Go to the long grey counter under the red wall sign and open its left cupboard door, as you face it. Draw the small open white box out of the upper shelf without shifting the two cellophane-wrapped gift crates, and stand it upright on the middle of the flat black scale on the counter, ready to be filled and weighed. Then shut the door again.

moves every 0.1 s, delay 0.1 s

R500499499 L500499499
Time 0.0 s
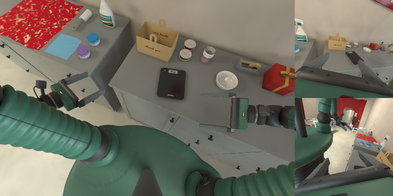C567 R554633294409536521505460591110e582547245 L446632325566537566571497430110e439540267 E522567

B497500503
B491500513
B482499525
B473499537
B464499548
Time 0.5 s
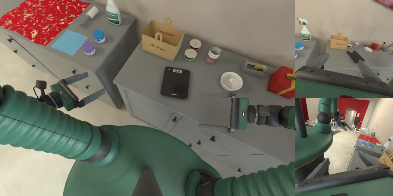C567 R554633293409536521505460592110e582547243 L446632325566537565571497430110e439540268 E522567

B458498557
B452497564
B448496570
B446496573
B446496575
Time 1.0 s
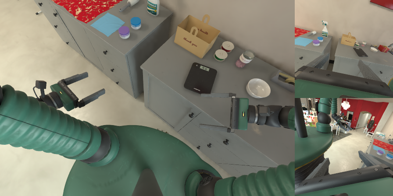C567 R555633293409536521505460592110e585547244 L446632325566537565571496430110e442540271 E522567

B446496574
B448496571
B452497565
B457497558
B464498549
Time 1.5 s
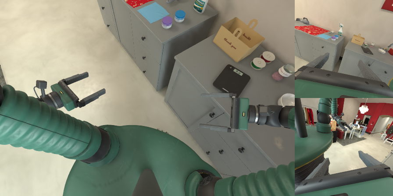C567 R555633294409536521505460591110e585547245 L447632325566536566571497430110e442540271 E522567

B472499539
B480500528
B489500515
hold
L502499502
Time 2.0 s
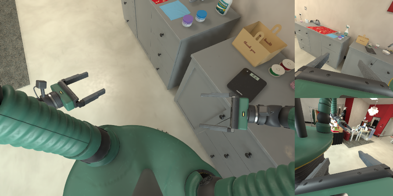C567 R555633294409536521505460591110e583547246 L446632326566536566571497430110e440540269 E522567

hold
hold
hold
hold
hold
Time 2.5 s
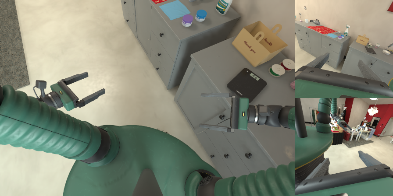C567 R554633294409536521505460591110e582547245 L446632325566537566571497430110e439540268 E522567

hold
E499500
E485495
E457485
E423473
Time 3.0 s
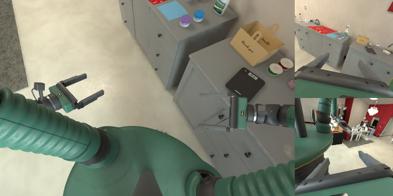C566 R552633295408536518502460592110e582547247 L443632323564537568574497432110e438540265 E520566

E393463
E375457
E372457
E385461
E412470
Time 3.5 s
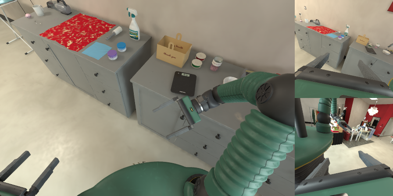C555 R509637310414536463450460577110e561551287 L403635271514537592599497486110e432543220 E485554

E448482
hold
hold
hold
hold
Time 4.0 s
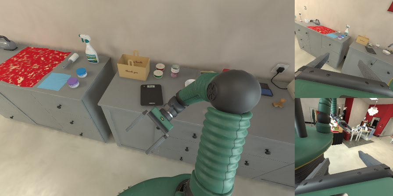C550 R490638308426536443433460562110e546553299 L396637245492537593599497510110e437545203 E471549

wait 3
R501501499 L501501499
R501506499e500507500 L501506499e500507500
R501511499e500513499 L501510499e501513501
R500514499e500517498 L500514499e502517501
R501517499e500519500 L500518499e500519500
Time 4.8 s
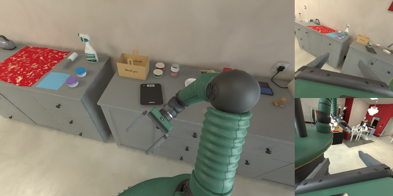C550 R490639308426536443433460562110e546552299 L397637245492537593599497510110e436544202 E471549

R501522499e500522502 L501522499e497521498
R501524499e500523504 L501524500e495522498
R500523500e500522503 L501523500e496522498
R500520500e500521501 L501520499e499521499
R501519499e500520500 L501519499e501520500
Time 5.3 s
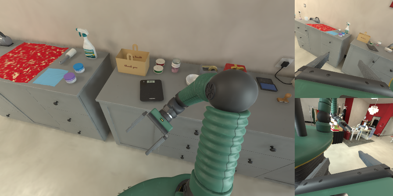C550 R490640308426536443433460562110e546552300 L397639245492536593599497510110e435545202 E471549

R501519499e500520500 L501519499e500520500
R501518499e500520499 L501518499e501520501
R501519499e500520499 L500519499e501520501
R501519499e500520499 L500519499e501521501
R501519499e500521500 L501519499e500521500
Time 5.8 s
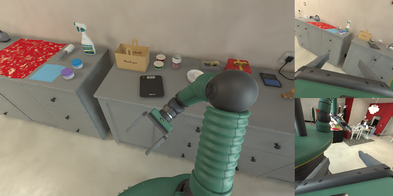C550 R490640308426536443433460562110e546552300 L396639245492537593599497510110e435544202 E471549

R501518499e500520500 L501519499e501520500
R501518499e500520499 L501518499e501520500
R500519499e500521500 L501519499e500520500
R500519499e500520500 L500519499e501520500
R501520500e500521500 L500519500e500521500
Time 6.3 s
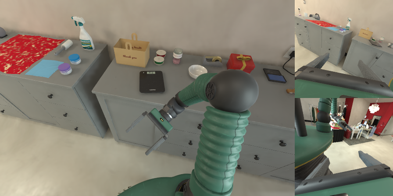C550 R490640308426536443433460562110e546552300 L397639245492537593599497510110e435545202 E471549

R501520500e500521500 L501520499e500521500
R501520499e500521500 L501520499e500521500
R501519499e500521499 L501519499e501521501
R501520499e500521500 L501520499e500521501
R501519499e500520499 L501519500e501521500
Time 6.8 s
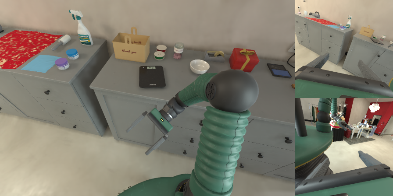C550 R490640308426536443433460562110e546552300 L396639245491537593599497510110e435544202 E471549

R500519499e500521500 L500519500e500521500
R500519500e500521500 L500519499e500521500
R501519500e500521500 L501519499e500521500
R501518499e500520499 L501518499e502520501
R501516499e499519497 L501516499e504519502
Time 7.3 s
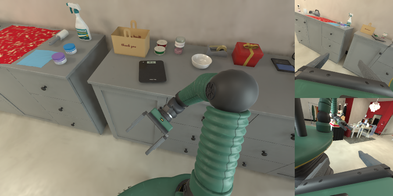C550 R490640308426536443433460562110e546552300 L396639245492537593599497510110e435544202 E471549

R501512499e499516496 L501512499e506517503
R500507499e500511497 L501507499e504511502
hold
R501500500
hold
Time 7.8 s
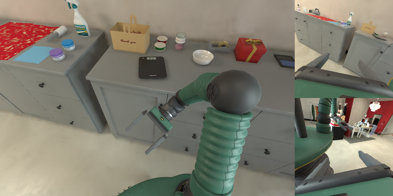C550 R490638308426536443433460562110e545552298 L396637245491537593599497510110e437545203 E471549

hold
hold
R501502501500501497460 L500499500500500500460
R502506504500502494460 L500499500500500500460
R503510507500503491460 L501499499500500500460
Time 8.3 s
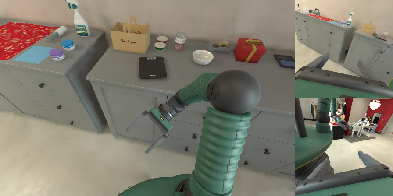C550 R490639309426538444432462563100e545552298 L396637245492537593599497510100e437545203 E471549

R504514509500504488460 L501499500500500500467
R505517511499506485466 L503500503498501499500
R506518513499507483500 L505500506496503498500
R506519514500506482500 L508500512492506497500
R506519514500506482500 L511501517490508495500
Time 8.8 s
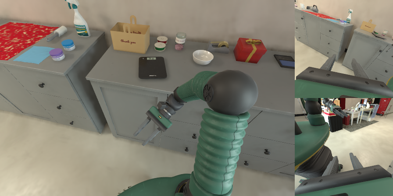C550 R492648315434556450431481570045e543552298 L398637247495541591600495507060e438544204 E471549

R507519514500507482500 L513502523488509494500
R508519513501507482500 L514502527487511495500
R509519513501507482500 L514501532486512496500
R509518513501507483500 L514502536487512496500
R509518514501508483500 L512503543490512498500
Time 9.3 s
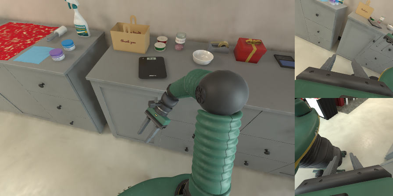C550 R496659323450575457438503578045e539552297 L405639262517561577598485490060e448542212 E471549

R510519513501508483500 L510504549492512501500
R511519513502508483500 L508505551495511503500
R511519513503508483500 L506506552498510505500
R512519512503509483500 L505507552500509507500
R513519512503509483500 L505508553502508508500
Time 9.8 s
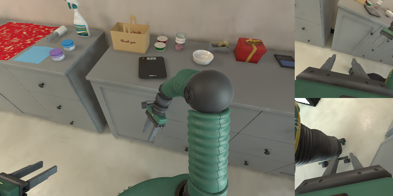C550 R502670330470589465454519587045e534553299 L409642289530571564595487471060e443543216 E471549

R515519513503509484500 L505509553503507508500
R516519513503509484500 L506510552504507509500
R517520513504510484500 L508511552505506510500e473511516
R518521513505510485500 L509511552506505510500
R519521513505511486500 L511511551507504509500
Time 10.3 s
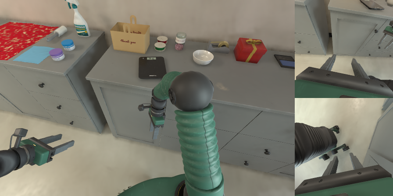C550 R510681337492596474478524594045e526557303 L413649318527572564591503458060e429547224 E471549

R520521513506511486500 L516512550507504509500
R522523513507511486500 L520512548506503509500
R524524512507512487500 L523511546506503508500
R525524512509513490500 L528511544506502506500
R525525512510514492500 L532511541505501504500
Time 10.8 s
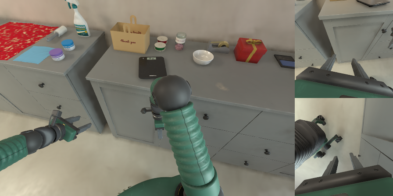C550 R522695345512598484504516599045e517564308 L423655344522568570585521452060e418556237 E471549

R524525511511514494500 L536510537503500503500
R524524511512514497500 L539508534503499501500
R522521509512514500500 L543506530502498499500
R519519507512513504500 L543505527501497498500
R515516506512512507500 L548506523499497496500
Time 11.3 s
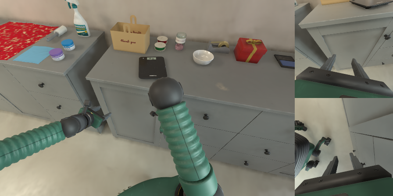C550 R534708350515599500531495595045e515571314 L445661363520566573585525454060e405574250 E471549

R513513505512512508500 L551506519498496495500
R510509504512512510500 L552505515497496494500
R508507503511511511500 L553504512496496493500
R507504503510510512500 L554504509494495492500
R505502502510510513500 L554504506493495492500
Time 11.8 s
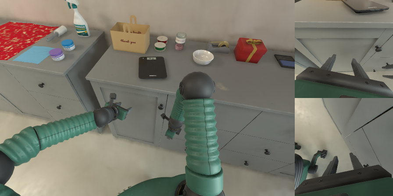C550 R540715353501598519553484583045e537572320 L473664373522568570591512459060e413584267 E471549

R504500502509510514500 L554503503493495492500
R503499501509510514500 L555503501492494491500
R502498501509510514500e564519485 L555503500492494490500
R502497501508510515500 L553503498492495490500
R502496501507510515500 L548503497492496491500
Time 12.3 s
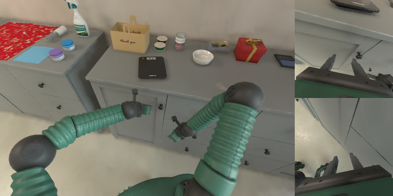C550 R542715354483592536572486568045e573578316 L502667375527574562595491469060e429590279 E471549

R502495500507510515500 L543502497493496492500
R502495500507509514500 L532501498495497494500
R502496500506508512500 L520500498497498496500
R501497500505506508500 L509498499
R500497500503504505500 L502498499
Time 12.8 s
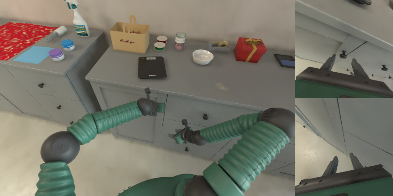C550 R543714355470581550584498554045e599591302 L520668374532577555595478476060e441596285 E471549

R499497499502502503500 L499498499500500500500
R499498499
hold
hold
hold
hold
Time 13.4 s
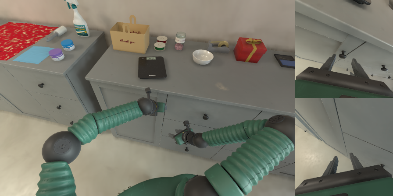C550 R543714355468579553586500552045e604595298 L520668374532577555595478476060e442597285 E471549

R500497499 L499498498
R500497498 L499497498
L499497498
hold
hold
L501502501
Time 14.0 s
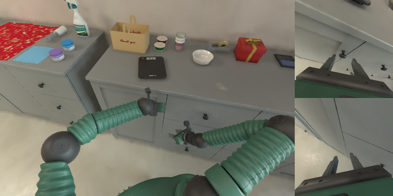C550 R543713355468579553586500552045e604595298 L520668374532577555595478476060e441596285 E471549

L502507504
L503512507500499500500
L503515510
L505516511
L505514510501500499500
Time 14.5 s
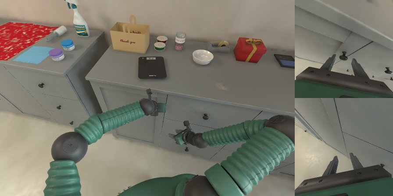C550 R543713355468579553586500552045e604595298 L521674378531577555595478477060e445601287 E471549

L504510507
L502506505
L501502502
hold
hold
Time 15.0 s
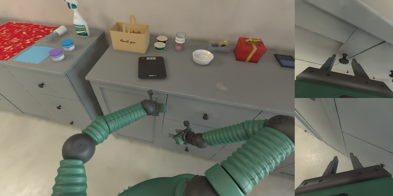C550 R543713355468579553586500552045e604595297 L523679382532577556595477477060e448607289 E471549

L500498498500500500460
L500498498500500500460
L500498499500500500460
L499498499500500500460
L500498499500500500467
hold
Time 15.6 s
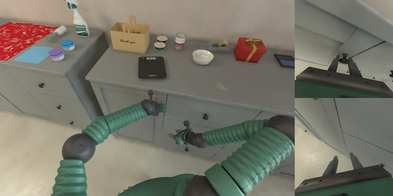C550 R543713355468579553586500552045e604595298 L523679381532577556595477477033e449607289 E471549

L500498498
L498498492500501500500
L495498484500503500500
R499497499 L491498473500506500500
L488498464499509501500
L483498456499511501500
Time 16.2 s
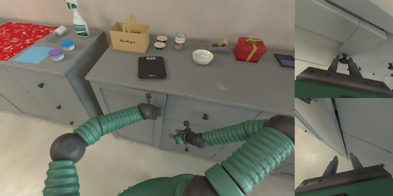C550 R543713354468579553586500552045e603595297 L520679373536576554593477471033e442603287 E471549

R500498499500500500500 L479498451498513501500
L475498450498513501500
L473498451498513501500
L470498453498513501500
L468498455499513501500
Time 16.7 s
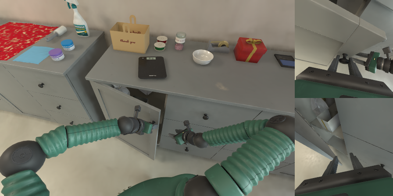C550 R543713355468579553586500552045e604595297 L508679348547577542583478448033e420595277 E471549

L466498457499513501500
L464498459499513501500
L462498460499513501500
L460498462499513501500
L458498465499513501500
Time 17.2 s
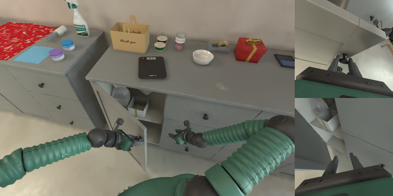C550 R544713355468579553586500552045e604595297 L489679325556578528567478429033e396599260 E471549

L457498467499512501500
L455498469499512501500
L453498471499513501500
L452498473499513502500
L451498476499513502500
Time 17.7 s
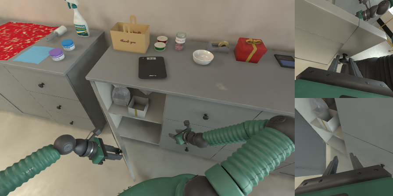C550 R544713355468579553586500552045e605595297 L464679308560579512546478414033e381612237 E471549

L449497478499513502500
L448497480499513501500
L447497483500513501500
L446497486500513501500
L447498489500513502500
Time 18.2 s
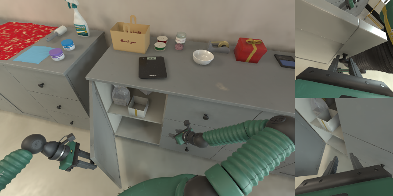C550 R544713355468579553586500552045e605595297 L436679298560580496523478405033e378617225 E471549

L449498492500512502500
L454497494500511502500
L462497496500509501500
L473497497500506501500
L483497497500504501500
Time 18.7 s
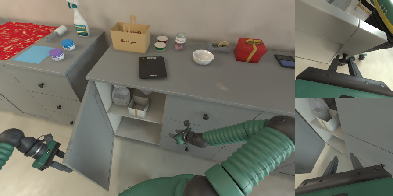C550 R544713355468579553586500552045e605595297 L412679295557580483503478403033e379618228 E471549

L491497497
hold
L499497497500500501500
hold
R499498499
R494498502500503500500
R487499507500506500500
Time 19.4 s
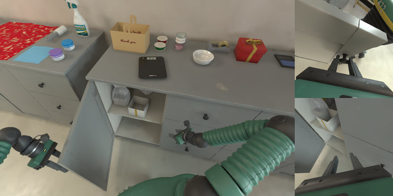C550 R544713355468579553586500552045e605595297 L409679295556581482501478402033e379618229 E471549

R479500514500510500500
R472500519500514499500
R466500522499517499500e458506547
R462500524499518499500
R462499527500519499500
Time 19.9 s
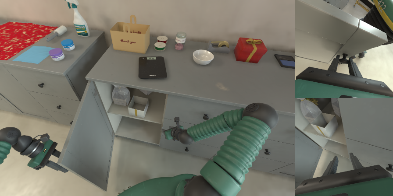C550 R531714363480580557595500533045e592598314 L409679295556581482501478402033e379618229 E471549

R463499529500519499500
R464499532501518499500
R466498535501516500500
R470497537501515500500
R474496539502514500500
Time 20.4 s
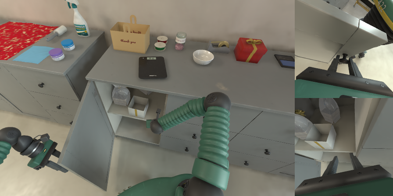C550 R512715381501580560600499500045e566605331 L409679295556581482501478402033e379618229 E471549

R478496541502512500500
R481496542503510500500
R485495541503509500500
R488495538503507500500
R492495529503505500500
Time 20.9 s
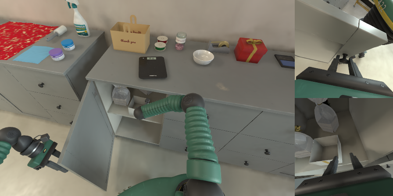C550 R500715403515578561597499477045e547613336 L409679295556581482501478402033e379617229 E471549

R496495520502503500500
R499496510
hold
hold
hold
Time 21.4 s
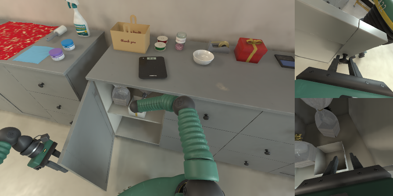C550 R497714412518577561596499472045e540617337 L409679295556581482501478402033e379617229 E471549

hold
R501497499
R502496499
hold
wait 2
R501504502501500500479
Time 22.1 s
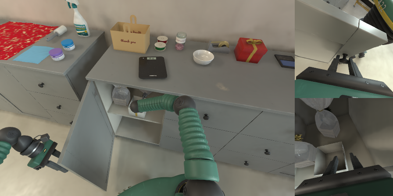C550 R498714412518577561596500472045e541617337 L409679295556581482501478402033e379617229 E471549

R502510505
R503516507
R503519508
R504520509
R504519509
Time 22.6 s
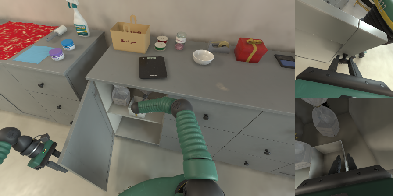C550 R499721416518577562596499472024e539623337 L409679295556581482501478402033e379617228 E471549

R503515507
R502510504
R501503502
hold
hold
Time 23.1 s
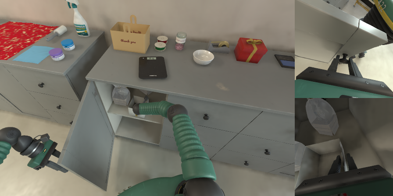C550 R500730420518576562596500472024e536631336 L409679295556581482501478402033e379617228 E471549

hold
R501497499500500501497
hold
R501498498501500500497
hold
R500498498500500500497
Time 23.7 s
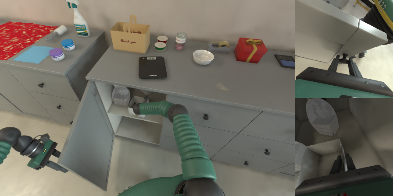C550 R500729420518576562596500472018e536630336 L409679295556581482501478402033e379617229 E471549

R500497499
R500497499500500500497
hold
R501497499500500500497
hold
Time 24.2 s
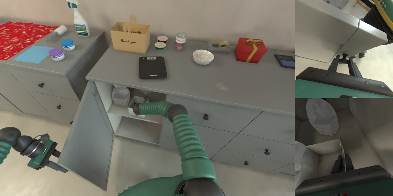C550 R500730420518576562596500472012e536631336 L409679295556581482501478402033e379617229 E471549

R501497499501500500497
hold
R500497498500500500497
R499491495
R498485490
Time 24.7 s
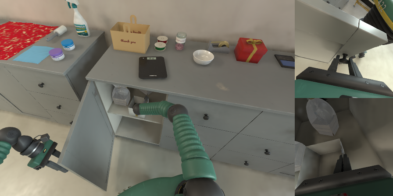C550 R500729420518576562596500472003e536630336 L409679295556581482501478402033e379617229 E471549

R495481479500499500507
R492481468
R488482458
R487484451500499500500
R486484448
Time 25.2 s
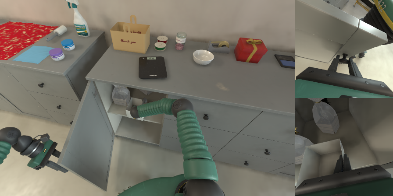C550 R496722407517576562596500473003e540620337 L409679295556581482501478402033e379617229 E471549

R486483448500499500500
R486478450500499500500e498487499
R488473452500498500500e498483498
R490465458499498500500e500477497
R493457464499498500500
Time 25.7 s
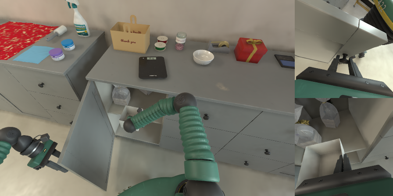C550 R489711380515576563597501477003e541610336 L409679295556581482501478402033e379617229 E471549

R496451473500498500500
R499448480500498500500
R501445487500498499500
R503443492500498499500
R503443494500498500500
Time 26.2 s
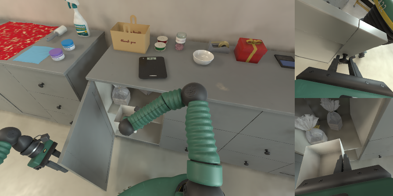C550 R487686367512576563598500481003e545592332 L409680295556581482501478402033e379618229 E471549

R504443495500498500500e519468480
R504442496500498500500e520471479
R504442496501498500500e519472478
R504442495501497500500
R504443495
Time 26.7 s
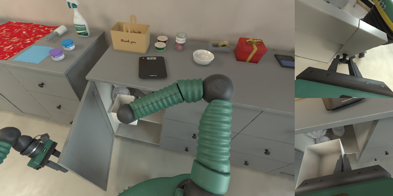C550 R489657365509576564599500486003e555574320 L409679295556581482501478402033e379618229 E471549

R504443496500498500500
R504443496500497500500e515487481
R505443499e515491485
R508444503500498500500
R512449512501497500500
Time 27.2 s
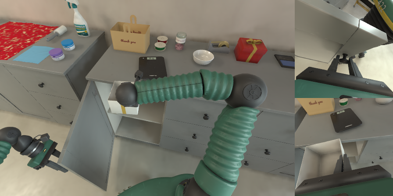C550 R491627363506577564600500491003e564564309 L409679295556581482501478402033e379618229 E471549

R516456522501497501500
R520468532501497501500
R523479539501497500500
R524490543501498500500
R524498543501498500500
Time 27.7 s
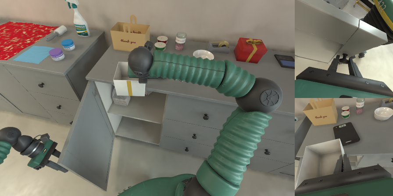C550 R500608377502577564600500496003e571566306 L409679295556581482501478402033e379618229 E471549

R523502543
R523504543501498500500
R522504543501498501500
R523504543502498501500
R523504543
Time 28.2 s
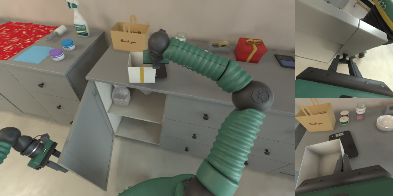C550 R512610401500577563600500500003e574574312 L409679295556581482501478402033e379618229 E471549

R522504542501498500500
R519503538501498500500
R517503533
R513501524502499500500
R508500515
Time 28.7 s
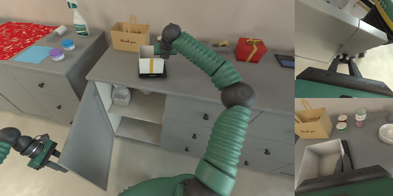C550 R523613423498577564600500503003e571582320 L409679295556581482501478402033e379618228 E471549

R503498506
hold
hold
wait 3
R500497497
R499497496
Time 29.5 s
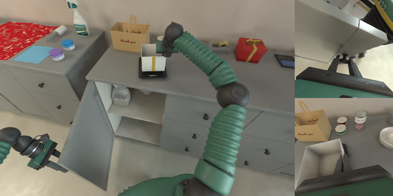C550 R525614428498576565600500504003e570583321 L409679295556581482501478402033e379618229 E471549

hold
hold
hold
R501502498
R501507498
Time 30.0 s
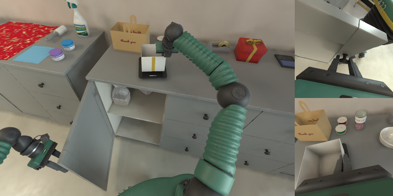C550 R525614428498576565600500504003e570583321 L409679295556581482501478402033e379618229 E471549

R501510498
R500510498e502509504
R500508498
R500505498
R500501498499500500500
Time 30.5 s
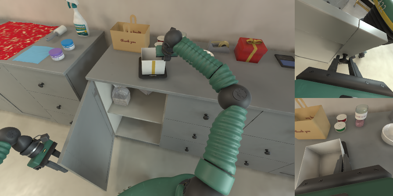C550 R526620428498576565600500504003e572586322 L409679295556581482501478402033e379617228 E471549

hold
hold
hold
R500499497500500500537
hold
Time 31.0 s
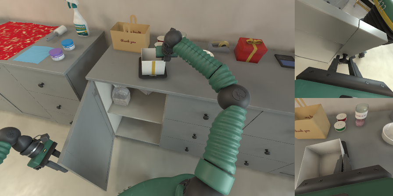C550 R525621428498577564600500504003e572586322 L409679295556581482501478402033e379617229 E471549

R500498498
hold
hold
hold
R501493496 L504497497500499500500
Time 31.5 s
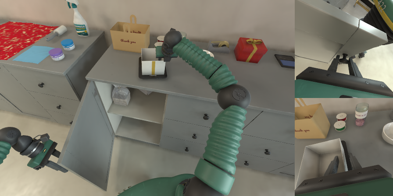C550 R525621428498577564600500504040e572587322 L409679295556581482501478402033e379617229 E471549

R501486492 L511497498500497500500
R501478486 L520497499500495499500
R501471482 L530497500500493499500
R500467480 L540497502499490499500
R499465477500499500500 L548497504499488498500
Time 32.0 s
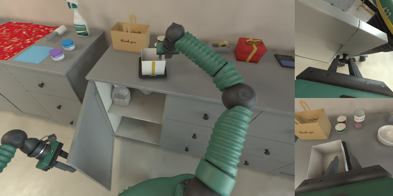C550 R526611423498577564600500504040e573582320 L419679296557581488510478403033e378617226 E471549

R496463473500497500500 L553497508500488498500
R494461468499495500500 L554497510500487497500
R492461465499493500500 L554497513500487497500
R490460462499492500500 L554497516500487497500
R490460461498492499500 L553497519500487497500
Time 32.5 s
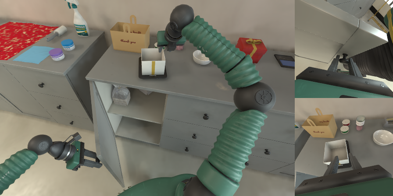C550 R522592407492577564599500512040e575573312 L448679301559581503534478409033e378615226 E471549

R489460461498491499500 L551497522500487497500
R490462463498492500500 L550497524500487497500
R491465467499493500500 L549497527500487498500
R493472473499494500500 L548497530500487498500
R495480481499496500500 L546497532500487498500
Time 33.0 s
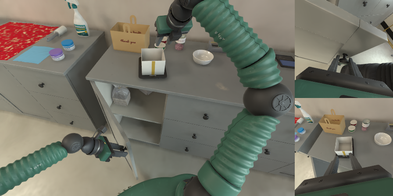C550 R517572388484578561597500526040e574565304 L475679315557580519557478421033e384607243 E471549

R497489489499497500500 L544497534501487498500
R498495495 L542498537501487498500
L540497539501487498500
L538497541501487498500
L536498543501487498500e544494532
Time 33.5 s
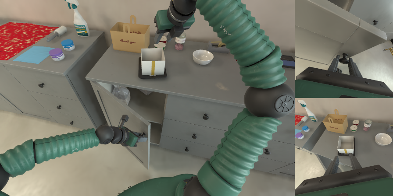C550 R516568384482579559596500529040e573563302 L498679335552579534575477438033e404594265 E471549

L533498544501487499500e542502529
L530498545501487499500e542507526
L528498547501487499500
L525498547501487499500
L521498546502488499500
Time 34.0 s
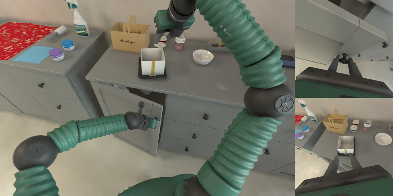C550 R516568384482579559596500529040e573563302 L515679359542578546588477459033e428593281 E471549

L517498540502489498500
L512498532502492499500
L509498524502494499500
L506498517502496499500
L504498512501497499500
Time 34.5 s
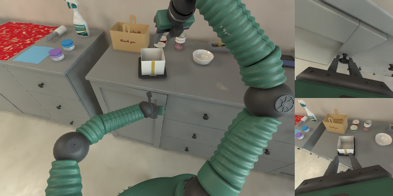C550 R516569384482579559596500529040e572563301 L522679377533578554594478474033e446601287 E471549

L504498510501498499500
L503498506501498499500
L501498502
hold
L501498500501500499500
hold
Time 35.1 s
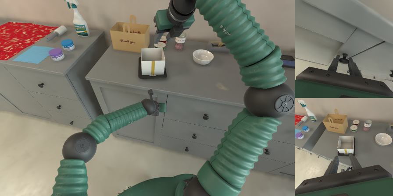C550 R516568384482579559596500529040e573563302 L523679381531577555595478477033e450604288 E471549

hold
hold
R500499500
hold
R500499499
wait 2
L500498499500500500500
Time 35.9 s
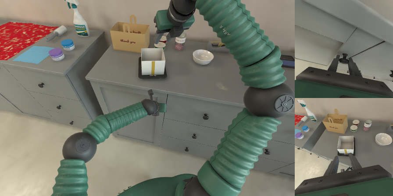C550 R516569384482579559596500529040e573563302 L523679381531577555595478477033e451604288 E471549

hold
hold
hold
L500498499500500500527
hold
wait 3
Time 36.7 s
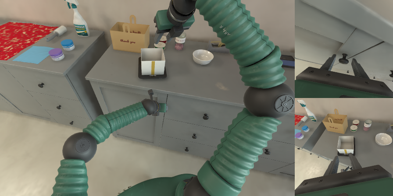C550 R516569384482579559596500529040e573563302 L523679381531577555595478477060e451604288 E471549

L498494495501500499500
L495487491
L492477485
L489469480500500499500
L486463474
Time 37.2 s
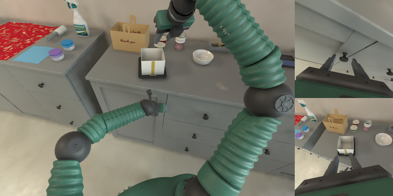C550 R516569384482579559596500529040e573563302 L521674378532576556595477477060e446599286 E471549

L484460470
L485461471
L487465474
L490473480
L493482487
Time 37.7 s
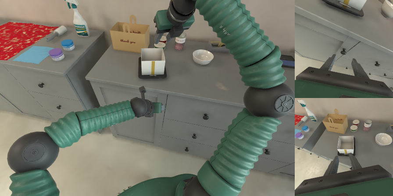C550 R516569384482579559596500529040e573563302 L514655365533576556594476477060e435581276 E471549

L496490493
L499495496
hold
L500498499
hold
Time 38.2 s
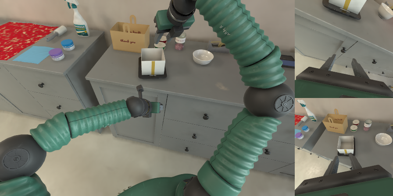C550 R516569384482579559596500529040e573563302 L512650361533576556594476477060e433577273 E471549

hold
hold
hold
hold
hold
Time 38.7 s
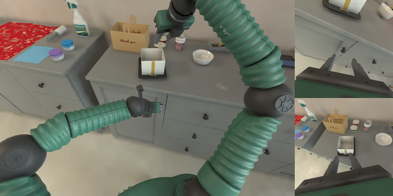C550 R516569384482579559596500529040e573563302 L512650361533576556594476477060e433577273 E471549

hold
hold
hold
hold
hold
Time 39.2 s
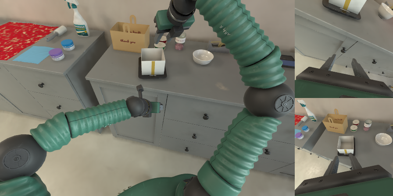C550 R516569384482579559596500529040e573563302 L512650361533576556594476477060e433577273 E471549

done
